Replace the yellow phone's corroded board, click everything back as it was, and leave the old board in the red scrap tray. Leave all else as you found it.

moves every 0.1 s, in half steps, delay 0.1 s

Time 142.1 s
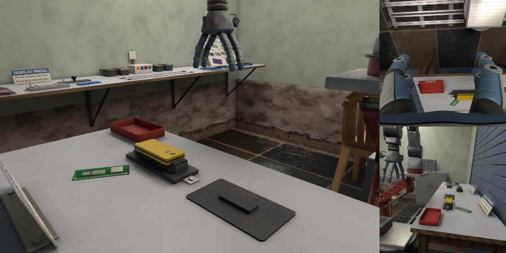C517 R521518466500600501566501425126t518426647i518574647m482574647r482426647e564381427

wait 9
R500500498500502500500
R494502487500508500500t500504500i500496500m500496500r500504500
R488506471500516500500t500507500i500493500m500493500r500507500
R480510452500526500500t500510500i500490500m500490500r500510500
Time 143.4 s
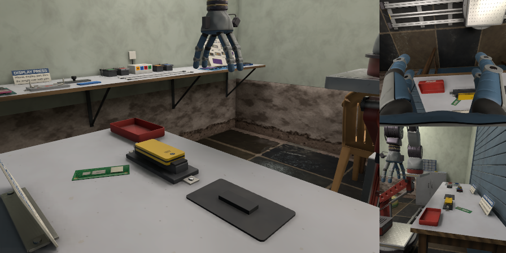C517 R520518463500600501561501421124t518430647i518570647m482570647r482430647e563381426

R474514437500536500500t500510500i500490500m500490500r500510500
R468518417500542500500t500509500i500490500m500490500r500510500
R462522406500546500500t500507500i500490500m500490500r500510500
R459522398500548500500t500505500i500489500m500489500r500511500
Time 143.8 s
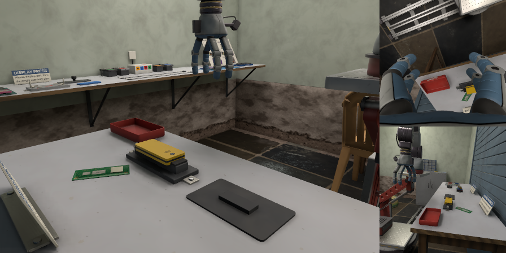C517 R513522446500600501535501406099t518442647i518557647m482557647r482443647e557381418

R459522398500550500500t500505500i500489500m500489500r500511500
R461522398498550500500t500506499i500489498m500489498r500511498
R460524400498550500500t500507500i500489494m500489494r500511494
R460522400500550500500t500508500i500489490m500489490r500511490
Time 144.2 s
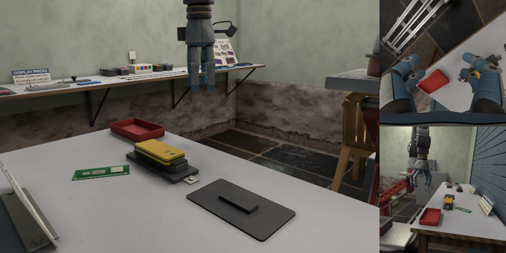C517 R506526427501600501503501400081t518448647i518545646m482545646r482455646e551382410

R459522398500548502500t500509498i500490487m500490487r500510487
R459522398498548502500t500509494i500496493m500496493r500504493
R460522400498550502500t500509490i500497493m500497493r500503493
R460526400500550500500t500509488i500498497m500498497r500502497
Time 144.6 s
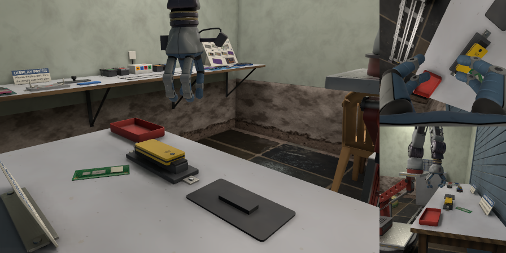C517 R496532402500600501463501407057t518461641i518534633m482534633r482466633e541387396

R460530404500548500500t500504494i500498497m500498497r500502497
R466544418498544500500t500502496
R476558436498540502500t500502497
R485560461500532502500t500503498i500499500m500499500r500501500
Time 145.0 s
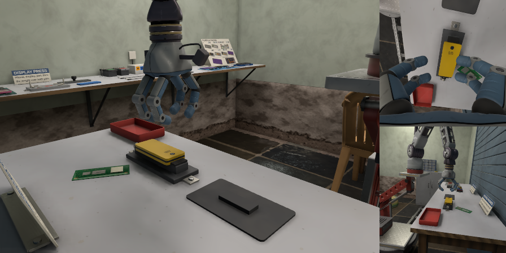C517 R489541384501600500435501424049t518466633i518532631m482532631r482468631e532395385

R494552485500522502500t500504501i500492498m500492498r500508498
R498534498498512500500t500499501i500499500m500499500r500501500
R500516500t500500498i500502500m500502500r500498500
Ri500504501m500504501r500496501
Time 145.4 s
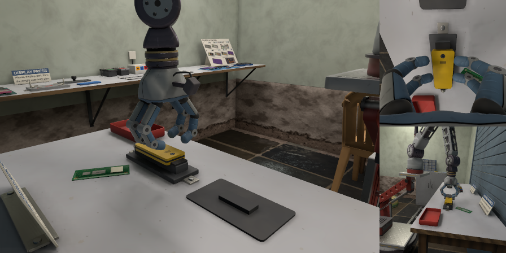C517 R488549382501600500427500432044t518468633i518528630m482528630r482472630e527400383

hold
R500500502
hold
hold
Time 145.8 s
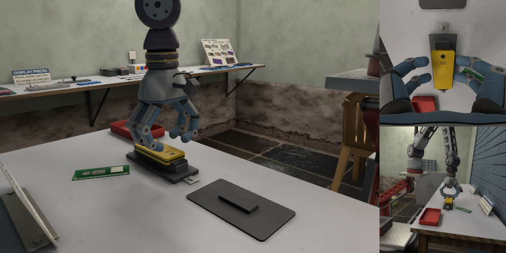C517 R488549382500600500427500432047t518469631i518531631m482531631r482469631e527401383

hold
R500506498500502500500
R500514498
R500520500500502500500
R500520500
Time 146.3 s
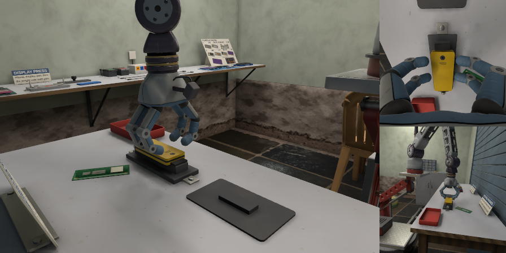C517 R488552382500600500426500433047t518469631i518531631m482531631r482469631e525403383

R500514500
R498508500
hold
hold
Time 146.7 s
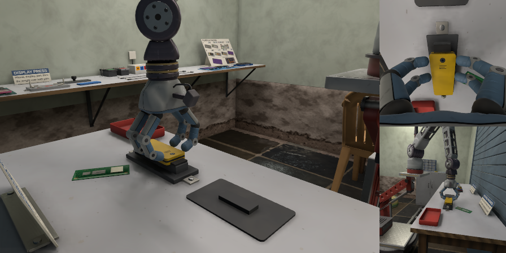C517 R488554382500600500426500433047t518469631i518531631m482531631r482469631e524404383

Ri500498500m500498500r500502500
Rt500504500i500495500m500495500r500505500
hold
Rt500504500i500495500m500498500r500501500
Rt500503499i500496498m500496498r500504498
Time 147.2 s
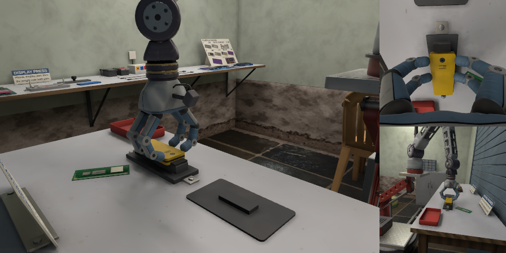C517 R488553382500600500426500433042t518471631i518528630m482528630r482472630e524404383

Rt500504499i500494498m500494498r500506498
Rt500504498
hold
hold
R502500500
R502498500
hold
hold
hold
hold
hold
hold
R500498500
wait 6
Rt500505498i500493498m500494498r500506498
Rt500506497i500492497m500493497r500507497
R500496500i500491497m500492497r500508497
R500492500
R500486500t500508497i500490496m500490497r500510497
Ri500489495m500489496
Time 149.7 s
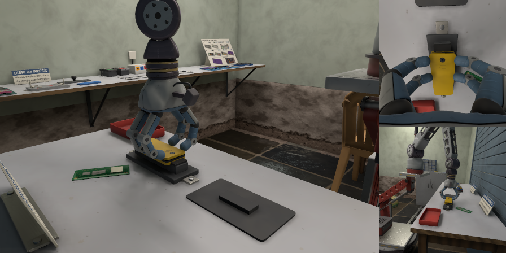C517 R488553382500600500426500433041t518471631i518528631m482528630r482472630e525403383

Rt500509496i500488495m500488496r500512496
R500500500
Rt500510496i500486495m500486495r500513495
Rt500510495i500485494m500485494r500514494
hold
R500498500t500512495i500483493m500484494r500516494
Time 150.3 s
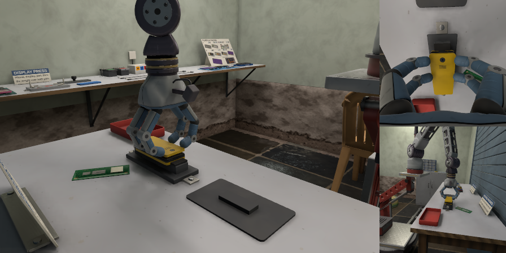C517 R488551382500600500426500433041t518471631i518528631m482528631r482472630e525403383

R501494494m500483493r500517493
R500488486t500511495i500484493m500485494r500515494
R498488468t500510495i500486494m500486494r500513495
R496492448t500509496i500487495m500487496r500512496
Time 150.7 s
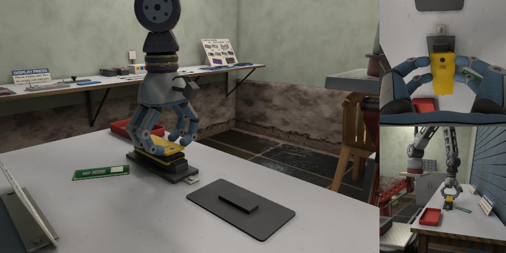C517 R488549378500600500426500433041t518471631i518528631m482528631r482472630e526401381

R493496426i500488495m500488496r500511496
R494500414t500508496m500489496
R493506408i500489496
R493516410r500510497
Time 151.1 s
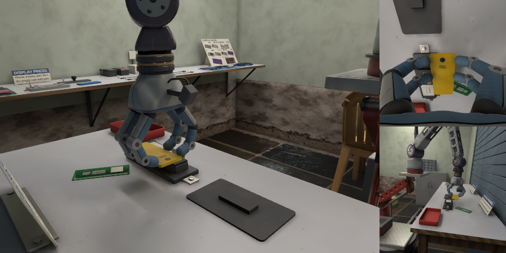C517 R487549363500600500426500433041t518471631i518528631m482528631r482472631e527402373

R495534426
R496550446
R499552472m500490496
R499542490r500509497
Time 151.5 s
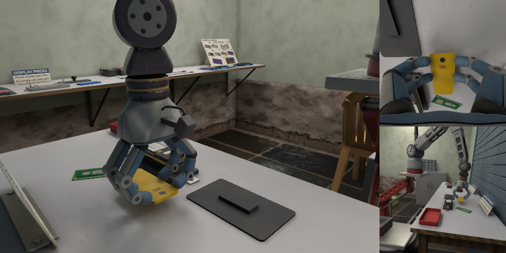C517 R486557349501600500426500433041t518471631i518528631m482528631r482472631e525409361

R500526500t500507497
R500512500500500502500
R500504500
Rt500506498i500492498m500493498r500507498
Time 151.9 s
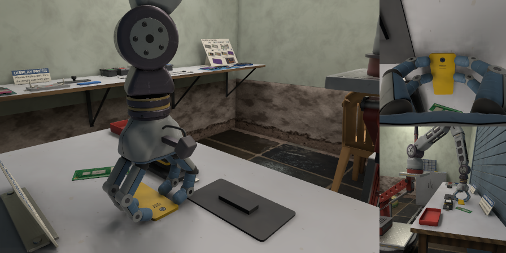C517 R486562348500600500426500433041t518471631i518528631m482528630r482472631e522413359

R500500500t500502499i500497499m500497499r500503499
Rt500499500i500501500m500501500r500499500
R500498500
Rt500498500i500502500m500502500
Rt500497500i500503500m500503500r500497500
Rt500498500
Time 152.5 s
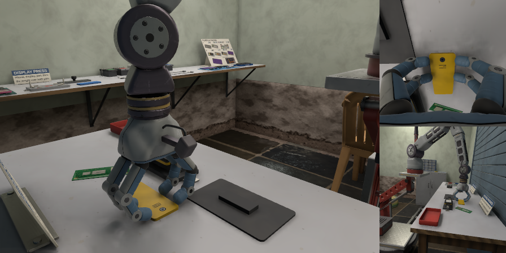C517 R486562348500600500426500433044t518470631i518529631m482529631r482471631e522413359

hold
hold
R500492500
R500480502
R501464508
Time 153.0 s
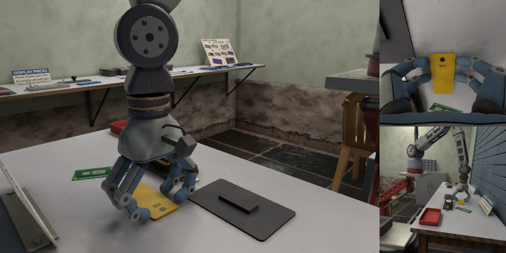C517 R486561348500600500426500433047t518468631i518531631m482531630r482469631e522413360

R500454520
R504456548
R505464574
R507480590
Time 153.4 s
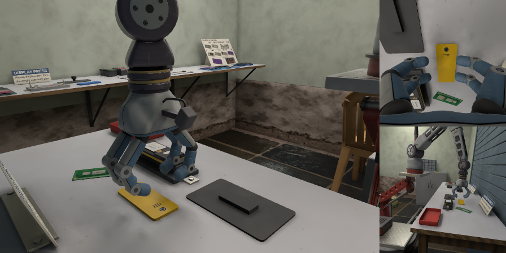C517 R486553353500600500426500433047t518468631i518531631m482531630r482469631e526405364

R508494596
R507502592
R508506580
R505518556
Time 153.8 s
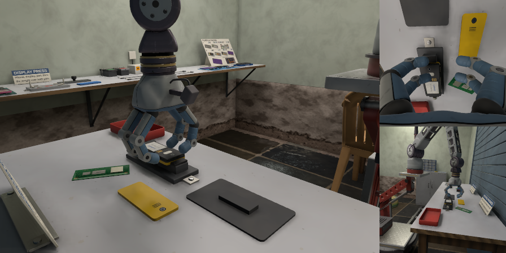C517 R487550373500600500426500433047t518468631i518531631m482531630r482469631e526402378

R502526530
R499522510
R500510504
R500504500
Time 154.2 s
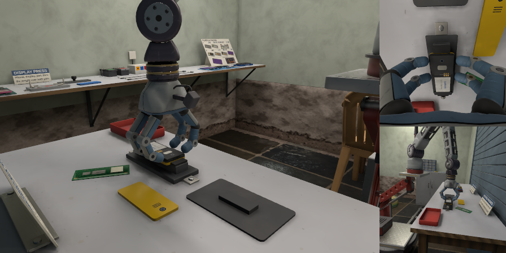C517 R488554381500600500426500433047t518468631i518531631m482531630r482469631e524405383

R500502500
hold
Rt500501500i500498500m500498500r500502500
Rt500504500i500495500m500495500r500505500
hold
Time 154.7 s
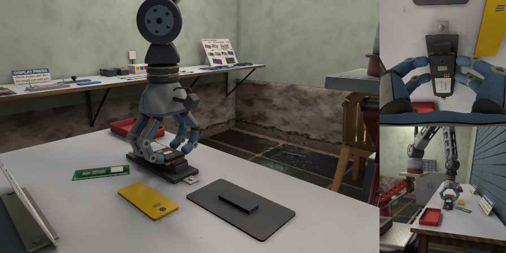C517 R488555381500600500426500433046t518469631i518531631m482531631r482469631e523405383

Rt500504500i500495500m500495500r500502500
Rt500504498i500495498m500496498r500505498
Rt500505498i500494498m500495498r500506498
Ri500495498
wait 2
R500500500
hold
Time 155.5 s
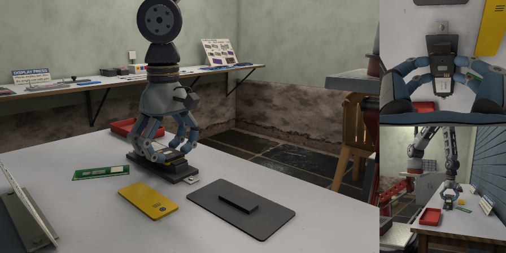C517 R488555381500600500426500433041t518471631i518528631m482528630r482472630e524405383

R500498500
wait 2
Rt500505498i500494498m500494498r500506498
Ri500493497m500493497r500507497
Rt500506497i500492497m500492497r500508497
Rt500507497i500491497m500491497r500509497
Ri500490496m500490496r500510496
hold
Rt500509496i500488495m500488495r500512495
hold
Rt500510496i500486495m500486495r500513495
Ri500485494m500486494r500514494
Rt500511496m500485494r500515494
Rt500512495i500484493m500484493r500516493
R500496500
R500492498t500513494i500482492m500482492r500518492
R500486498
R500488500t500514494i500480491m500480491r500519491
hold
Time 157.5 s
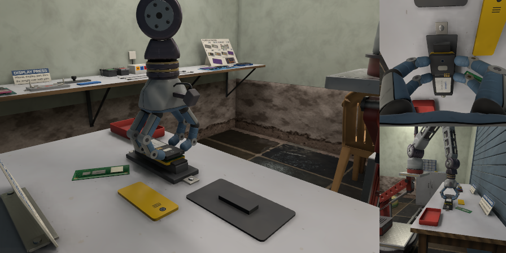C517 R488553381500600500426500433041t518471631i518528631m482528630r482472630e525403383

Rt500515493i500479490m500479490r500521490
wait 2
R506492499t500513494i500481492m500482492r500518492
R514488498t500511495i500484493m500484493r500516493
R532488498i500485494m500485494r500515494
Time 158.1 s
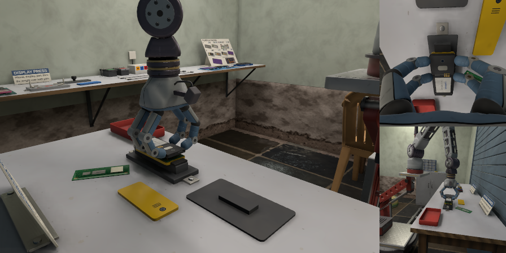C517 R489551381500600500426500433041t518471631i518528631m482528630r482472630e526402383

R552492498t500510496i500486495m500486495r500514495
R572494497t500509496i500487495m500487495r500513495
R586498498i500488495m500488495r500512495
R592504497t500508496
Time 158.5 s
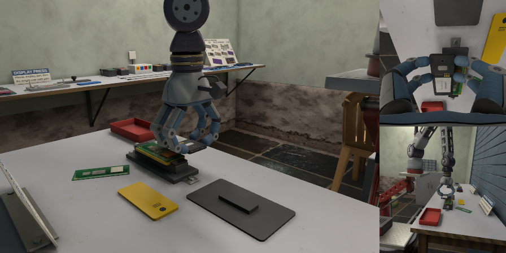C517 R501550381500600500426500433041t518471631i518528631m482528630r482472631e529398382

R590512497500500498500
R574530497t500508497r500511496
R556546497i500489496m500489496
R532550498
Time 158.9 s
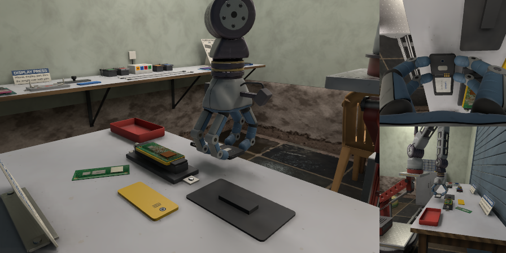C517 R519555380500600500426500433041t518471631i518528631m482528630r482472631e530398381

R514542500
R502526500
R500512500
hold
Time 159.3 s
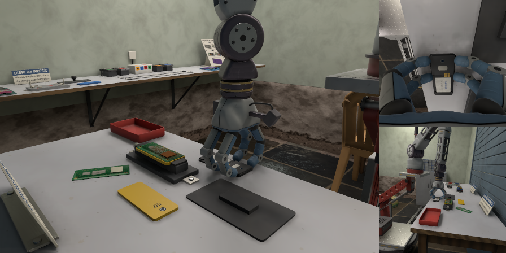C517 R522563380500600500426500433041t518471631i518528631m482528630r482472631e523406380

Rt500506498i500492497m500492497r500508497
R500500500t500502499i500497499m500497499r500503499
R500498500t500499500i500501500m500501500r500499500
hold
R500498500t500498500
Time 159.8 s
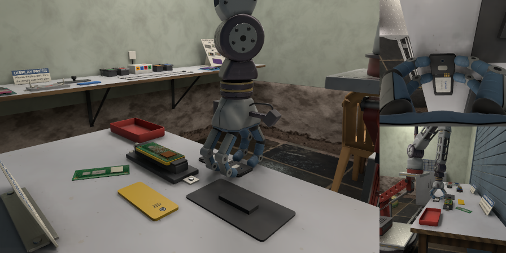C517 R522562380500600500426500433042t518471631i518529631m482528630r482472631e523406380

Ri500502500m500502500r500498500
Rt500498500i500503500m500503500r500497500
Ri500502500r500498500
hold
R500498500t500501499i500498500m500498500r500502500
R500490500t500500501i500499500m500499500r500501500
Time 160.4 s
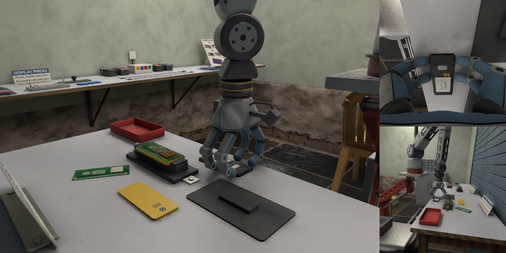C517 R522562380500600500426500433047t518468631i518531631m482531630r482469631e523406380

R498478500t500502500i500496499m500496499r500504499
R488462503t500500499i500499500m500499500r500501500
R472452505t500503499i500498500m500498500r500502500
R443458509t500503499i500495499m500495499r500505499
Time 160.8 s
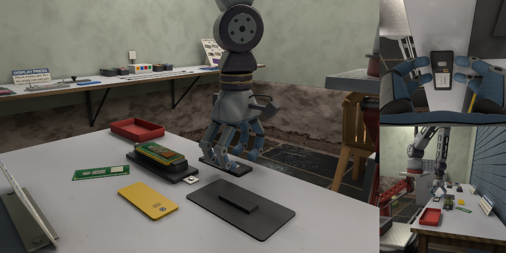C517 R520556381500600500426500433043t518470631i518529630m482529630r482471630e529398382

R413470513t500502500i500499500m500499500r500501500
R395484517
R392496519m500502501
R397504518
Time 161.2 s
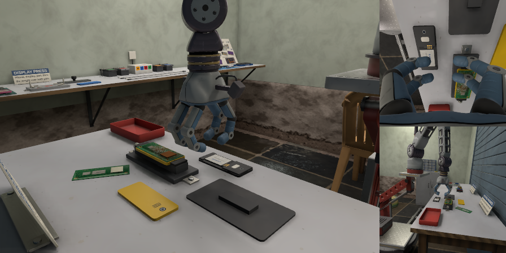C517 R504550383500600500426500433039t518472630i518527630m482527630r482473630e530397384

R409508515
R439518509
R468528506
R488522501
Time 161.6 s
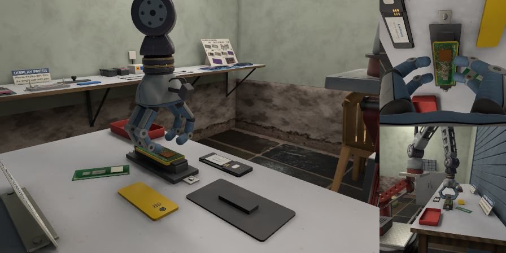C517 R485552386501600500426501433040t518472630i518527630m482528631r482473630e524404386

R496512500
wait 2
Ri500501501
Rm500501501r500499501
hold
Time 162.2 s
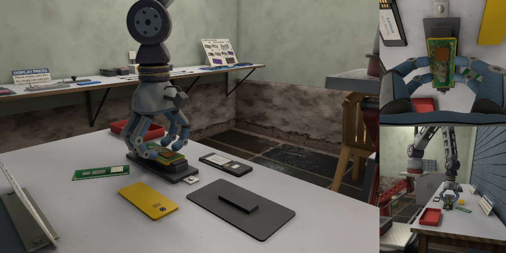C517 R483555386500600500426500433040t518472630i518527630m482527630r482473630e522407386

Ri500502501
Rm500502502
hold
Rt500502500i500499501m500500501r500501501
Rt500506500i500496500m500496500r500505500
Ri500495500m500495500
Rt500501499i500498499m500498499r500502499
Rt500503498i500495498m500495498r500504498
Rr500505498
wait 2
R500498500
R500492502
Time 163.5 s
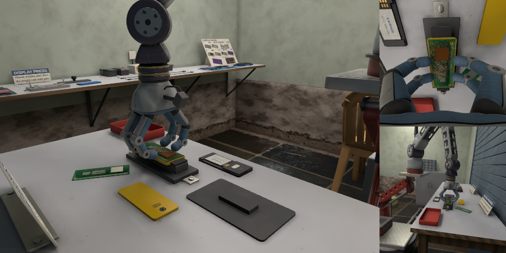C517 R483555386500600500426500433037t518473631i518526630m482526630r482474630e522407386

R495480511
R489472526
R480476551500498500500
R472486572
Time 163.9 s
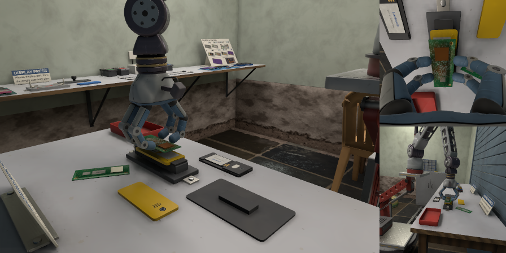C517 R481550392500600500426500432037t518473631i518526630m482526630r482474630e524404390

R468494584
R464498589
R463502591
R462500589
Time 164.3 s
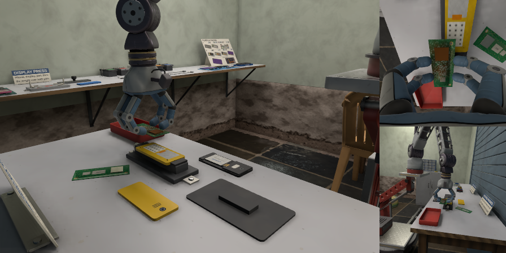C517 R474549409500600500427500432037t518473631i518526630m482526630r482474630e523406399

R462500589
R464500589500498502500
R466504587
R469506576
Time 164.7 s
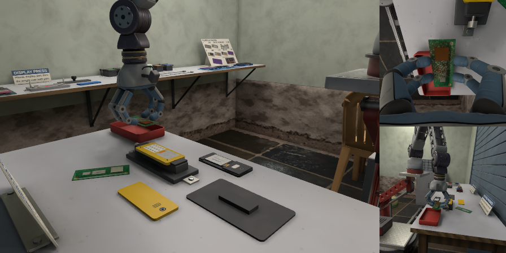C517 R465550431500600500427500431037t518473631i518526630m482526630r482474630e522414414

R476514555
R486518536
R494518517
R498510504
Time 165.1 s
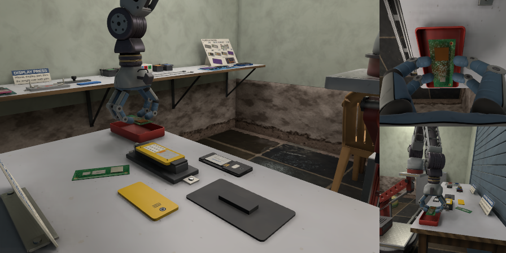C517 R462553439500600500427500432037t518473631i518526630m482526630r482474630e520419419

R500506498
hold
R500500500
hold
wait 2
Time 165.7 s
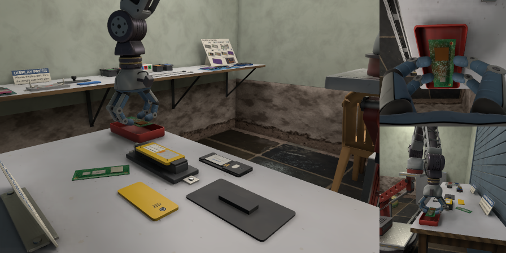C517 R462553439500600500427500432037t518473631i518526630m482526630r482474630e520420419

R498502502
R497506504
R497514506
R497518504
R496516502
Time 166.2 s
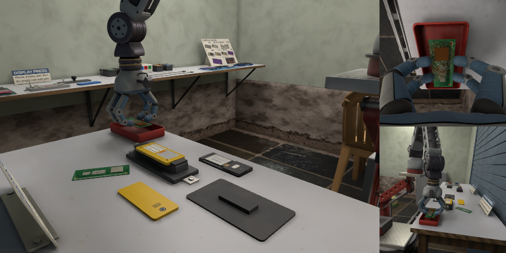C517 R461555440500600500427500432037t518473631i518526630m482526630r482474630e519421419

Rt500503499i500497499m500496499r500504499
R500504500t500501500i500499500m500499500r500501500
Rt500499500i500501500m500501500r500499500
hold
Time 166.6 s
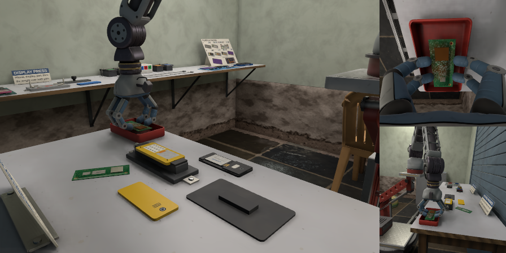C517 R461557440500600500427500432037t518473631i518526630m482526630r482474631e518423420

R500498500t500498500i500502500m500502500r500498500
Rt500497500i500504500m500504500r500496500
Ri500503500m500503500
hold
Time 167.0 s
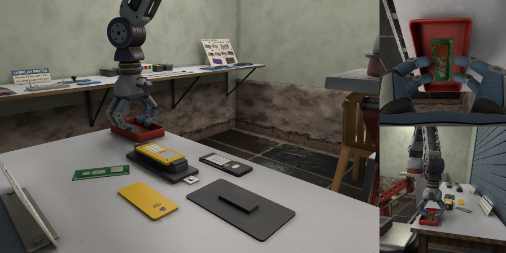C517 R461557440500600500427500432041t518471631i518528630m482528630r482472631e518423420

hold
R500490500
R500482496500498500500
R497482478500492500500
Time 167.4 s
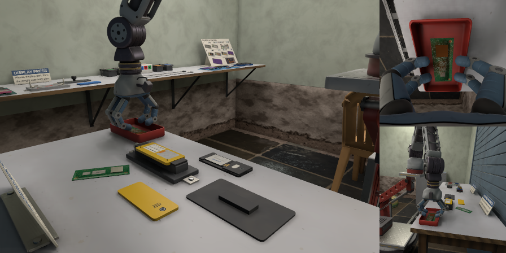C517 R461556440500600500427500432044t518470631i518530630m482530630r482470631e519422420

R494486454500482498500
R493490428500472500500
R491494412500462500500
R490498402500456500500
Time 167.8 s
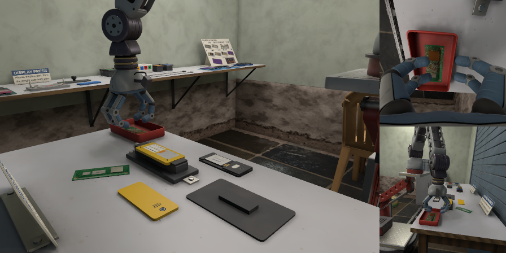C517 R460553431500600500436500423045t518470631i518530630m482530630r482470631e519419414

R490500402500452500500
R490500402500450500500
R490500402498450500500
R490500400498450500500
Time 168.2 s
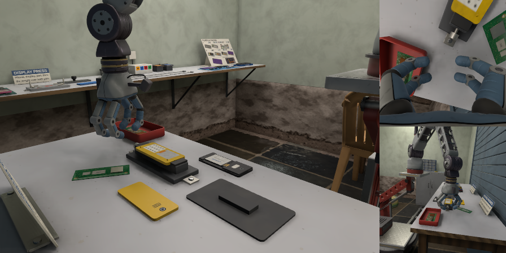C517 R458553410500600501467501406045t518470631i518530630m482530630r482470631e517417401

R490500402500450500500
R491502406500452500500
R492506416498458498500
R493512438498468498500
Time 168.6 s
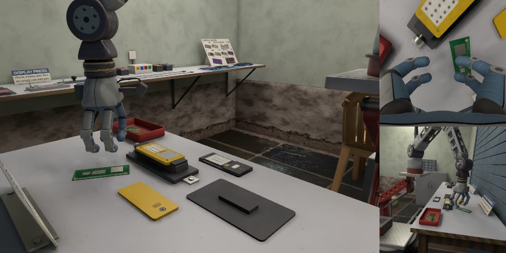C517 R456553387500600500508500400045t518470631i518530630m482530630r482470631e515418385

R495518462500478500500
R498518482
R499512494500496500500
hold
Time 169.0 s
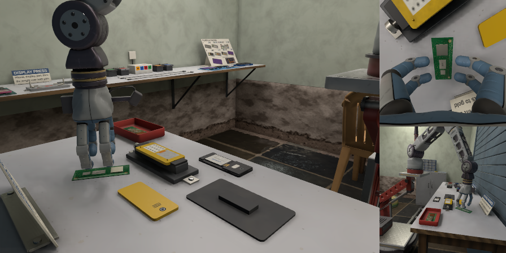C517 R455557379500600500521500402045t518470631i518530630m482530630r482470631e514421382

hold
R500500502
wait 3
R500506500
R500512500
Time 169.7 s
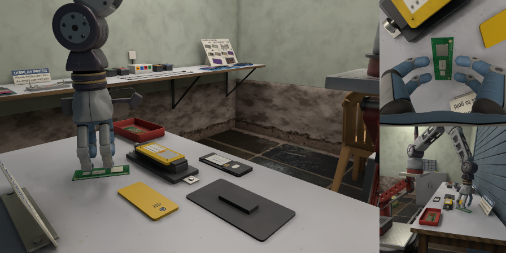C517 R455557379500600500522500402045t518470631i518530630m482530630r482470631e514421382

R500518502
R500522502
R500520500
R500516500
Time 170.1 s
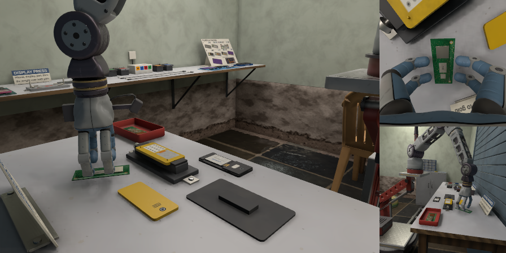C517 R455560380501600500522500402045t518470631i518530630m482530630r482470631e512424382

R500510500
R500506500
hold
Rm500501501
hold
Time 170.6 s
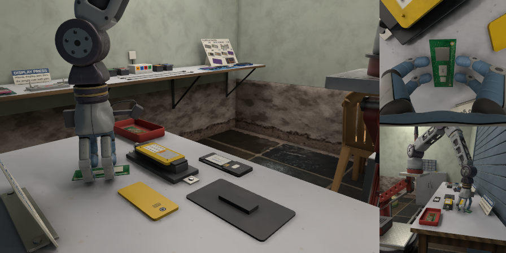C517 R455562379500600500522500402045t518470631i518530630m482530630r482470630e512425382

hold
Ri500501501
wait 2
Rt500505500i500497500m500497501r500503501
Rt500506500i500495500m500495500r500505500
hold
Rt500503500i500495500m500495500r500505500
Rt500499500i500499500m500499500r500501500
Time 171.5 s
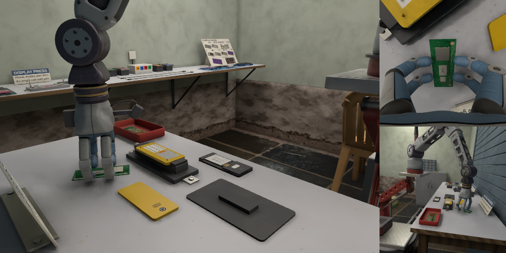C517 R455563379500600500522500402038t518474631i518527631m482527630r482473630e512425382

Rt500501499i500495499m500496499r500503499
Rt500503498i500492497m500493497r500506497
Rr500507497
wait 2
R500498500
R502490500500504500500
R504472502500514500500
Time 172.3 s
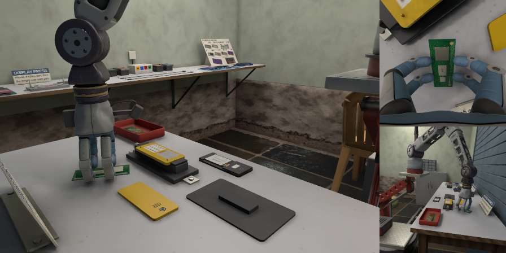C517 R455562379500600500522500402037t518473631i518526631m482526630r482474630e512425382

R508458503500528500500
R527448507500546500500
R552450512500560500500
R571464518500572500500
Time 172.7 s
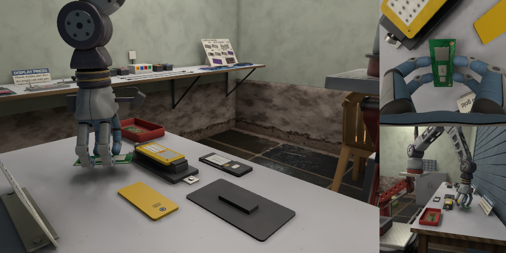C517 R460553380500600500495500400037t518473631i518526631m482526630r482474630e518414383

R581482520500578500500
R583494520500574500500
R577502517502566498500
R558512513502552498500
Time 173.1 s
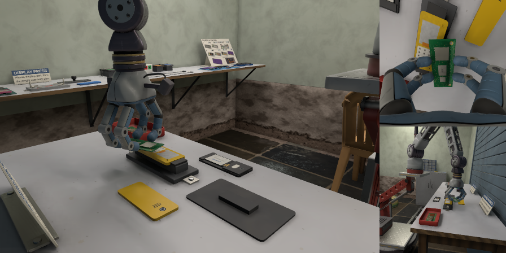C517 R475549384499600500449499414037t518473631i518526631m482526630r482474630e523406385

R537516510500538500500
R519514504500520500500
R504510502
hold
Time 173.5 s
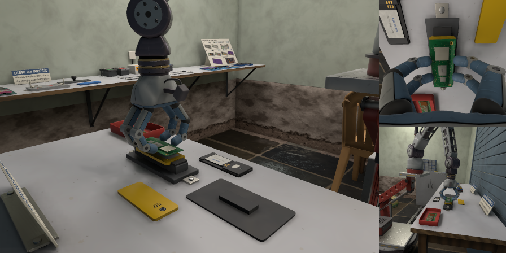C517 R484552386500600500426500433037t518473631i518526631m482526630r482474630e523405387

R500502500
hold
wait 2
R500502500
R498506500
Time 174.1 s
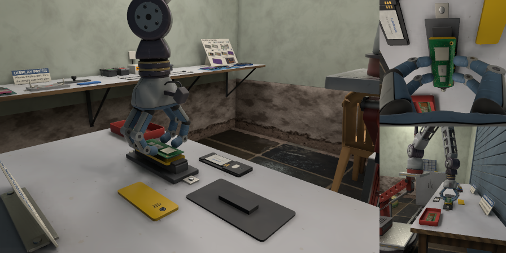C517 R484553387500600500426500433037t518473631i518526631m482526630r482474630e523405387

R498508500
R500506500
R500504500
R500504500
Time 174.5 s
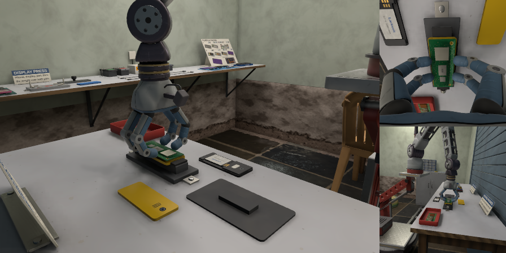C517 R484554387500600500426500433037t518473631i518526631m482526630r482474630e522406387

R500504500
hold
hold
hold
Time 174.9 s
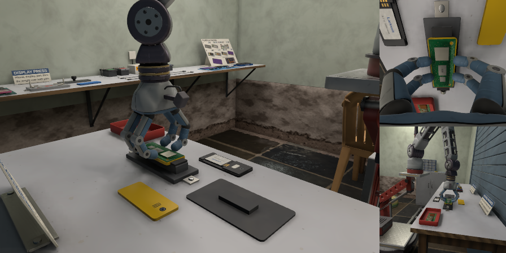C517 R484555387500600500426500433037t518473631i518526630m482526630r482474630e522407387

hold
Rt500502499i500496499m500496499r500504499
R500500500t500499500i500499500m500499500r500501500
R500498500i500501500m500501500r500499500
R500496500i500501500r500500499
R500490500r500499500
R502484500t500497500i500503500m500503500r500496500
R520482500t500496500i500504500m500504500r500495500
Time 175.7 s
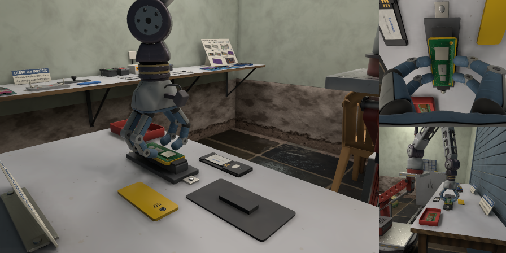C517 R484554387500600500426500433039t518473631i518527631m482527630r482474630e523406387

R540484499i500504500r500496500
R564490496
R580494494
R588498495m500501500
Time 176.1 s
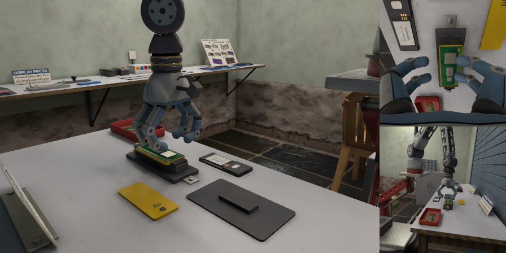C517 R494551386500600500426500433047t518469631i518531631m482531630r482469630e528399386

R588502497
R582512496
R572520497
R548530498
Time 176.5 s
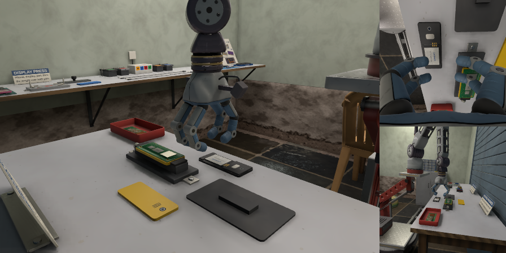C517 R512552385500600500426500432047t518468631i518531631m482531630r482469630e529398385

R524534499
R508526499
R502512500
R500504500
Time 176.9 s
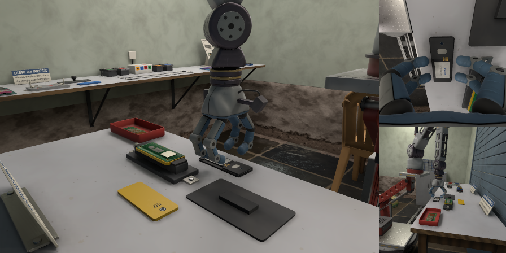C517 R517558385500600500426500432047t518468631i518531631m482531630r482469630e526402385

hold
hold
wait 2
R500506500500502500500
R500512502
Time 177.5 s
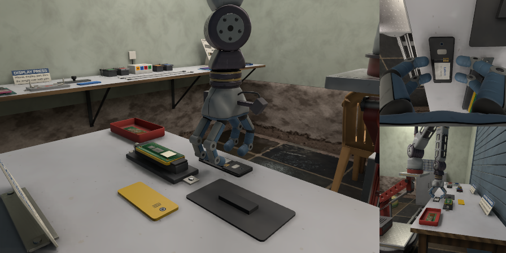C517 R517558385500600500426500433047t518468631i518531631m482531630r482469630e526402385

R500516502
R500516500
R500514500
R500508500
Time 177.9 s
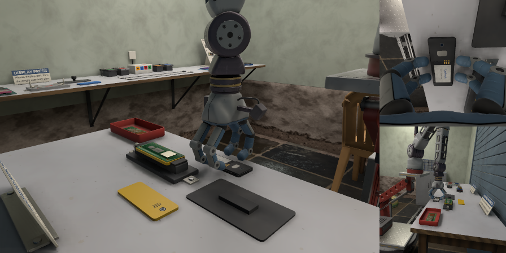C517 R517562385500600500426500433047t518468631i518531631m482531630r482469630e523406386

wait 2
Rt500501500i500498500m500499500r500501500
Rt500504500i500495500m500495500r500505500
hold
Rt500505500i500495500m500495500r500505500
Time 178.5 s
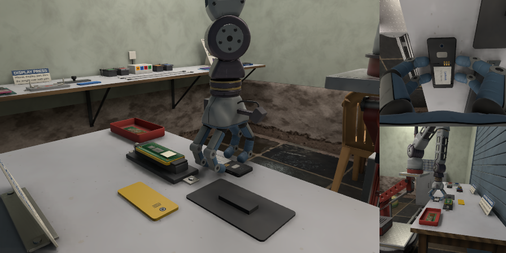C517 R517562385500600500426500433042t518471631i518529631m482529630r482471630e523406386

Rt500501500i500499500m500499500r500501500
Rt500503498i500495498m500495498r500505498
R500502500t500506497i500491496m500491496r500509496
Rt500508497i500488495m500488496r500511496
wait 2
R500494500
R500486500
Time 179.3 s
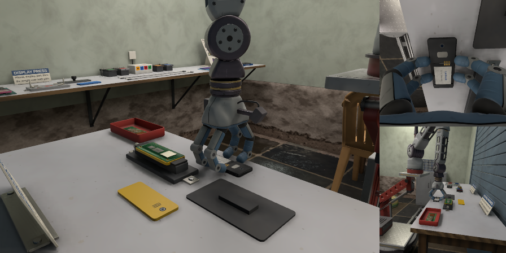C517 R517562385500600500426500433041t518471631i518528631m482528631r482472631e523406386

R496470500
R488454499
R464446502
R438448503
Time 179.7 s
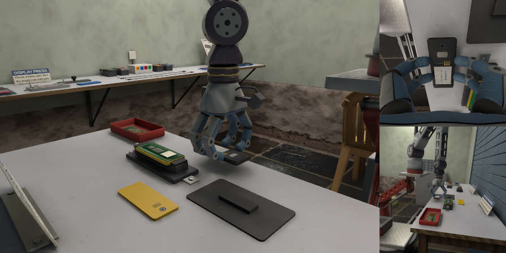C517 R514553385500600500426500433041t518471631i518528631m482528631r482472631e529398386

R416466504
R404486504
R402498504
R412504503
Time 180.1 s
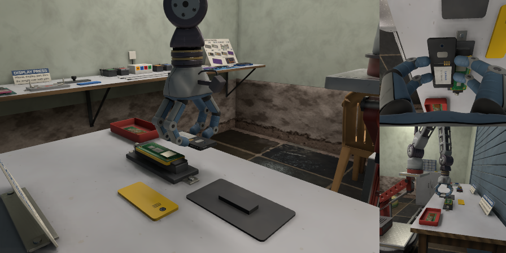C517 R494548386500600500426500433041t518471631i518528631m482528631r482472631e529398386

R434512502
R456518501
R478514501
R494510501
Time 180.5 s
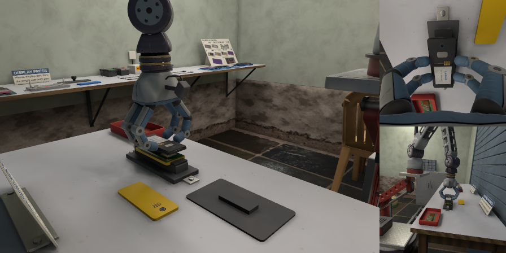C517 R484551386500600500426500433041t518471631i518528631m482528631r482472631e525403387

hold
R500502500
hold
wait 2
R500504500t500509496i500486494m500486494r500514494
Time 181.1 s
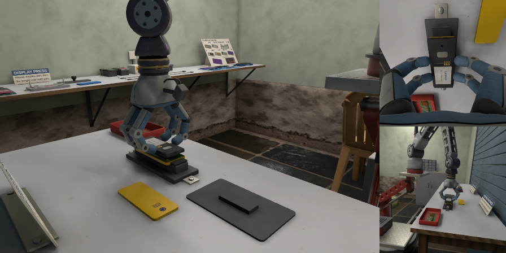C517 R483552387500600500426500433041t518471631i518528631m482528631r482472631e524404387

R502508500t500510496i500485494m500485494r500515494
R500510500
R500510500
R500512500
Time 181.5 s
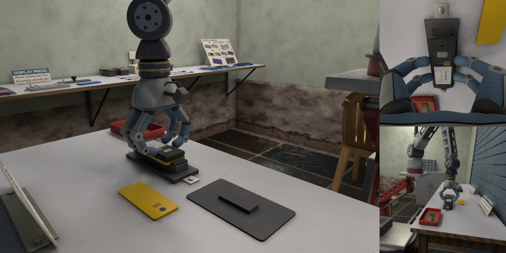C517 R484554386500600500426500433041t518471631i518528631m482528631r482472631e523406387

R500514500
R500518500
R500524500
R500528500
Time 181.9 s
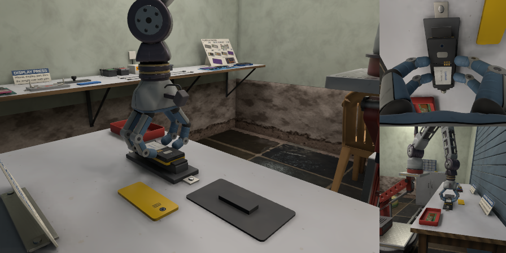C517 R484554386500600500426500433042t518471630i518528630m482528630r482472630e522406387

R502532500
hold
hold
R502520500
R502510500
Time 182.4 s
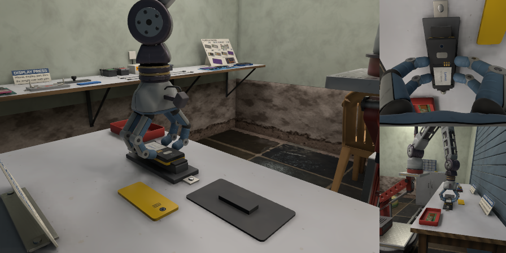C517 R483555386499600500426500433042t518470630i518528629m482528629r482471629e522407387

R502500500
R502492500
R500492500
hold
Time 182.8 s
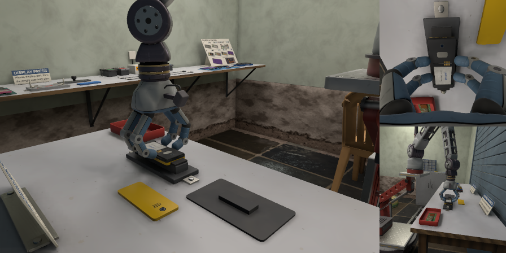C517 R484554387500600500426500433041t518471631i518528631m482528631r482472631e522406387

R500494500
hold
hold
R500496500t500505498i500492497m500492497r500508497
R500498500t500500499i500499500m500499500r500501500
R500500500t500499500i500501500m500501500r500499500
hold
R500502500t500498500i500502500m500502500r500498500
Rt500498500i500502500m500502500r500498500
Rt500497500i500503500m500503500r500497500
Ri500502500m500502500
Rt500499500
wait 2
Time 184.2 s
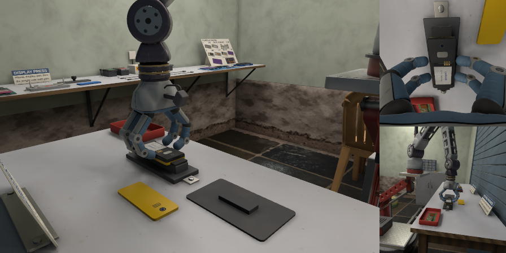C517 R484555387500600500426500433048t518468631i518532631m482532631r482468631e522406387

R500492500
R500486496t500501500
R500482480
R497486460
R496490436
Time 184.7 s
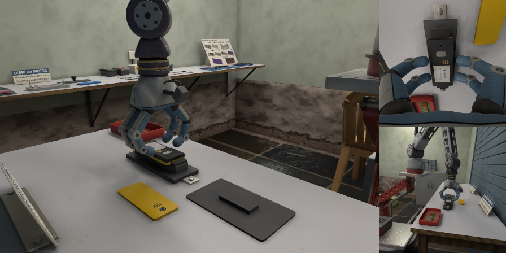C517 R483552385500600500426500433048t518468631i518532631m482532631r482468631e524404385

R494496420
R493498412
R491502412
R494512418500498500500
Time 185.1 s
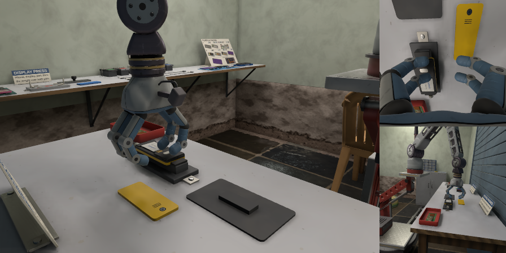C517 R482551369500600500426500433048t518468631i518532631m482532631r482468631e525404375

R495520428
R496528452
R497534478
R499526494
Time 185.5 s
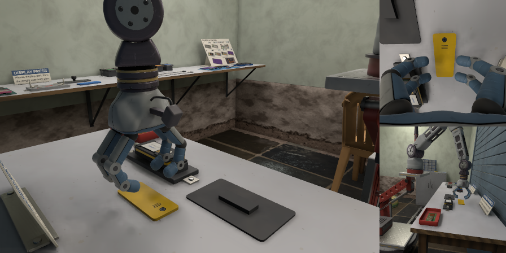C517 R481554354500600500426500433048t518468631i518532631m482532631r482468631e524409365

R500512498
R500504500
hold
hold
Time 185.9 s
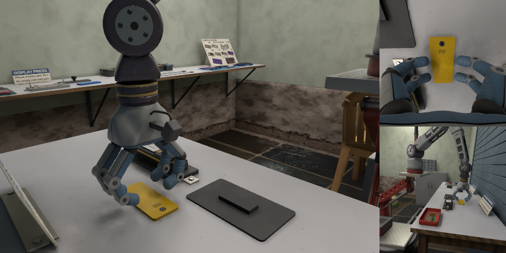C517 R481558353500600500426500433048t518468631i518532631m482532631r482468631e522412364

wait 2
R500506500
R500512502
R500516502
R500516500
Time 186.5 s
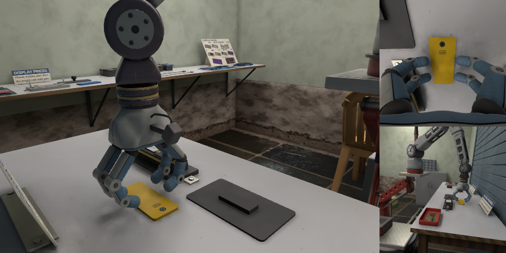C517 R481560353500600500426500433048t518468631i518532631m482532631r482468631e521413364

R500514500
R500508500
hold
hold
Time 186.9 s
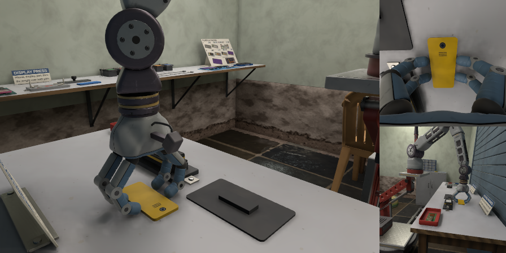C517 R481562353500600500426500433048t518468631i518532631m482532631r482468631e520415363

Ri500499500m500498500r500501500
Rt500504500i500496500m500495500r500504500
Rm500495500
Ri500495500m500495500r500505500
Rt500502499i500498499m500498499r500502499
Rt500504498i500494498m500494498r500506498
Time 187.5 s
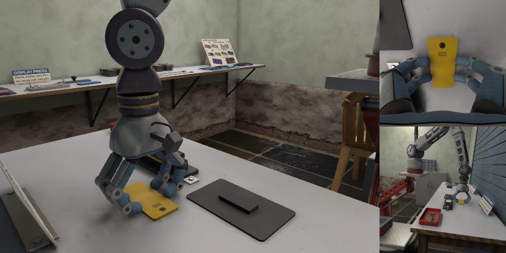C517 R481562353500600500426500433042t518471631i518529631m482528631r482471631e520414363

Ri500494497r500506497
Rt500504498i500495498r500505498
hold
Rt500505498i500494498m500494498r500506498
Ri500493498m500493498r500507498
Rt500506498i500492497m500492497r500508497
R500496500
R500486500t500507497i500490496m500490496r500510496
R498468504
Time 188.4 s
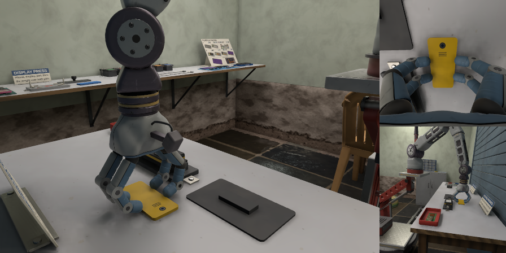C517 R481561353500600500426500433041t518471631i518529631m482528631r482472630e521413363

R499454512
R502444534
R505444558
R506462582
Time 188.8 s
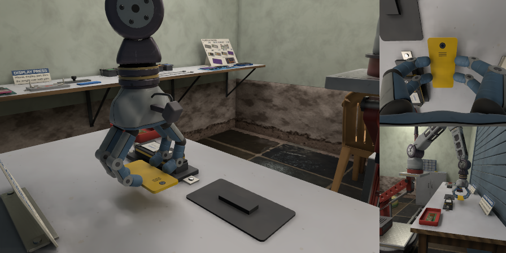C517 R482550360500600500426500433041t518471631i518529631m482528631r482472630e526404369

R507484594500498500500
R508496596
R509502588
R506512568
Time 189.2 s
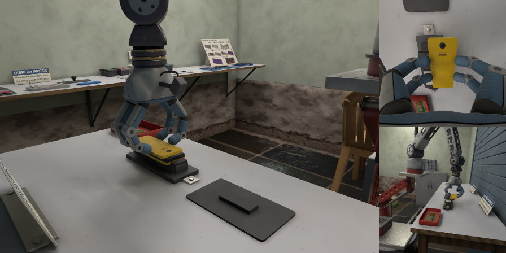C517 R483548380500600500427499432041t518471631i518529631m482528631r482472630e526401383

R503518544
R501516522
R501510508
hold
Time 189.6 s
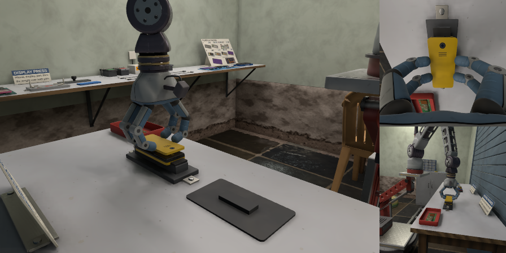C517 R484551387500600500427500432041t518471631i518529631m482528631r482472630e525404387

hold
hold
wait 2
R500504500t500509496i500487495m500487494r500513495
R498508500t500510496i500486495m500486494r500514495
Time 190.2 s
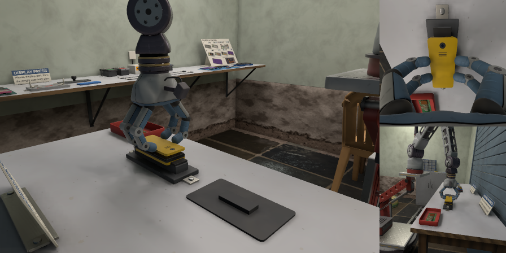C517 R484551386500600500427500432041t518471631i518529631m482528631r482472630e524404387

R498510500
R500510500i500486494m500485494
R500512500
R500514500
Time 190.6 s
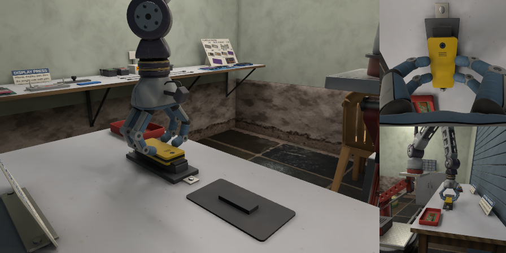C517 R483553386500600500427500432041t518471631i518529631m482528631r482472631e523405387

R500518500
R500524500
R500526500
R500530500
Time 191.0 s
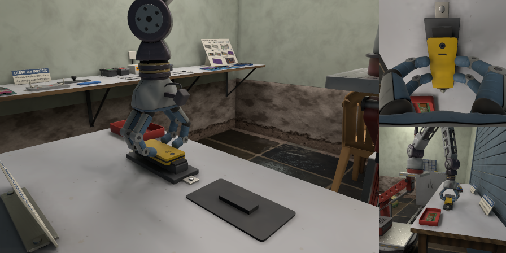C517 R483554386499600500427500432042t518471630i518529629m482528629r482471629e523406386

R500530500
R500528500
R500520500
R500510500
R500502500
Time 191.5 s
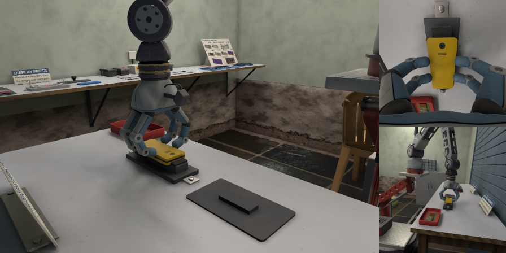C517 R483554386500600500427500432042t518471629i518528629m482528629r482471629e523406386

R500494500
R500494500
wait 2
Rt500505498i500492497m500492497r500507497
R500498500t500500499i500499500m500499500r500501500
R500500500t500499500i500501500m500501500r500499500
R500502500
Rt500498500i500502500m500502500r500498500
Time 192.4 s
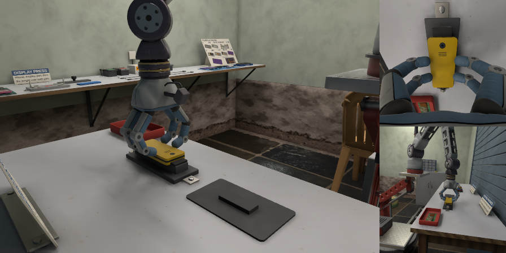C517 R484554387500600500427500432044t518470631i518530630m482529631r482470631e523405387

Rt500498500i500502500m500502500r500498500
Rt500498500i500502500m500503500r500497500
Rm500502500r500498500
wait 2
R500492498i500501500m500501500
R500482498t500498502i500503502m500502502r500498502
R500468500t500494507i500506507m500506507r500494507
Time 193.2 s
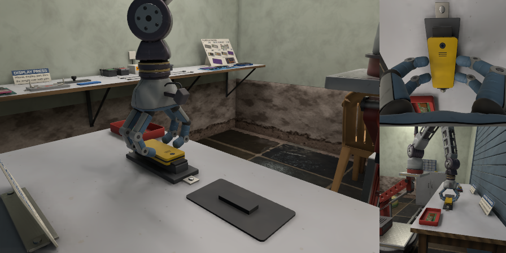C517 R483552386500600500427500432047t518468631i518531630m482532631r482468631e524404386

R500454502t500492510i500509511m500509511r500491511
R502434500t500492512i500510513m500510513r500490513
R504420500t500491509i500510510m500510510r500490510
R512418501t500493505m500507505
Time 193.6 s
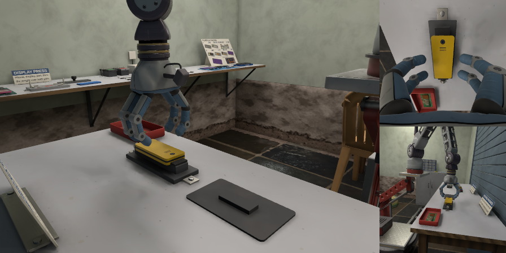C517 R484541386499600500427500432068t518459643i518543643m482543644r482457643e532395387

R524426501i500503502r500497502
R534448500r500499500
R540472499
R532490498t500499500
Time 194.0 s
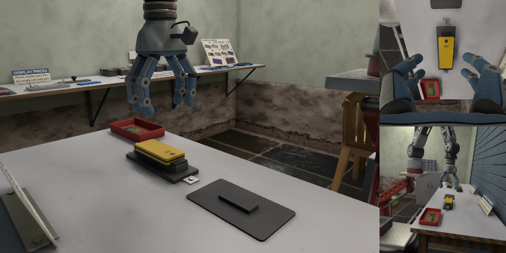C517 R489528387499600500427500432079t518453647i518548647m482548647r482452647e541387387

R520496500
Rt500499500
hold
hold
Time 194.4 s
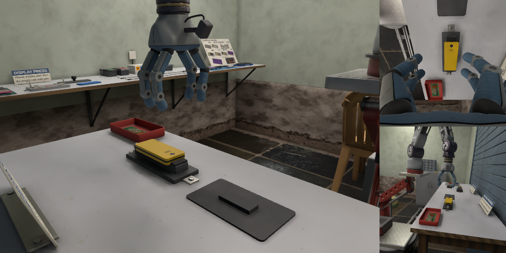C517 R493526386500600500427500432080t518452647i518548647m482548647r482452647e544384387

R500500500
hold
hold
hold
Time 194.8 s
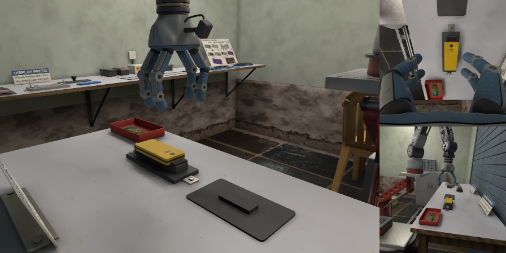C517 R493526386500600500427500432080t518452646i518548647m482548647r482452647e544384387

hold
hold
hold
hold
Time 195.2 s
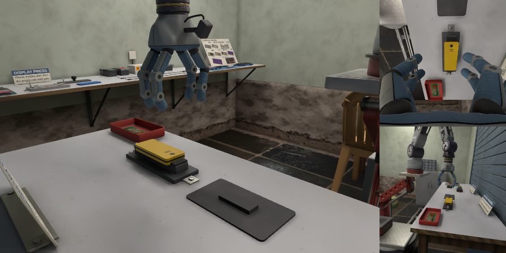C517 R493526386500600500427500432080t518452646i518548647m482548647r482452647e544384387

done
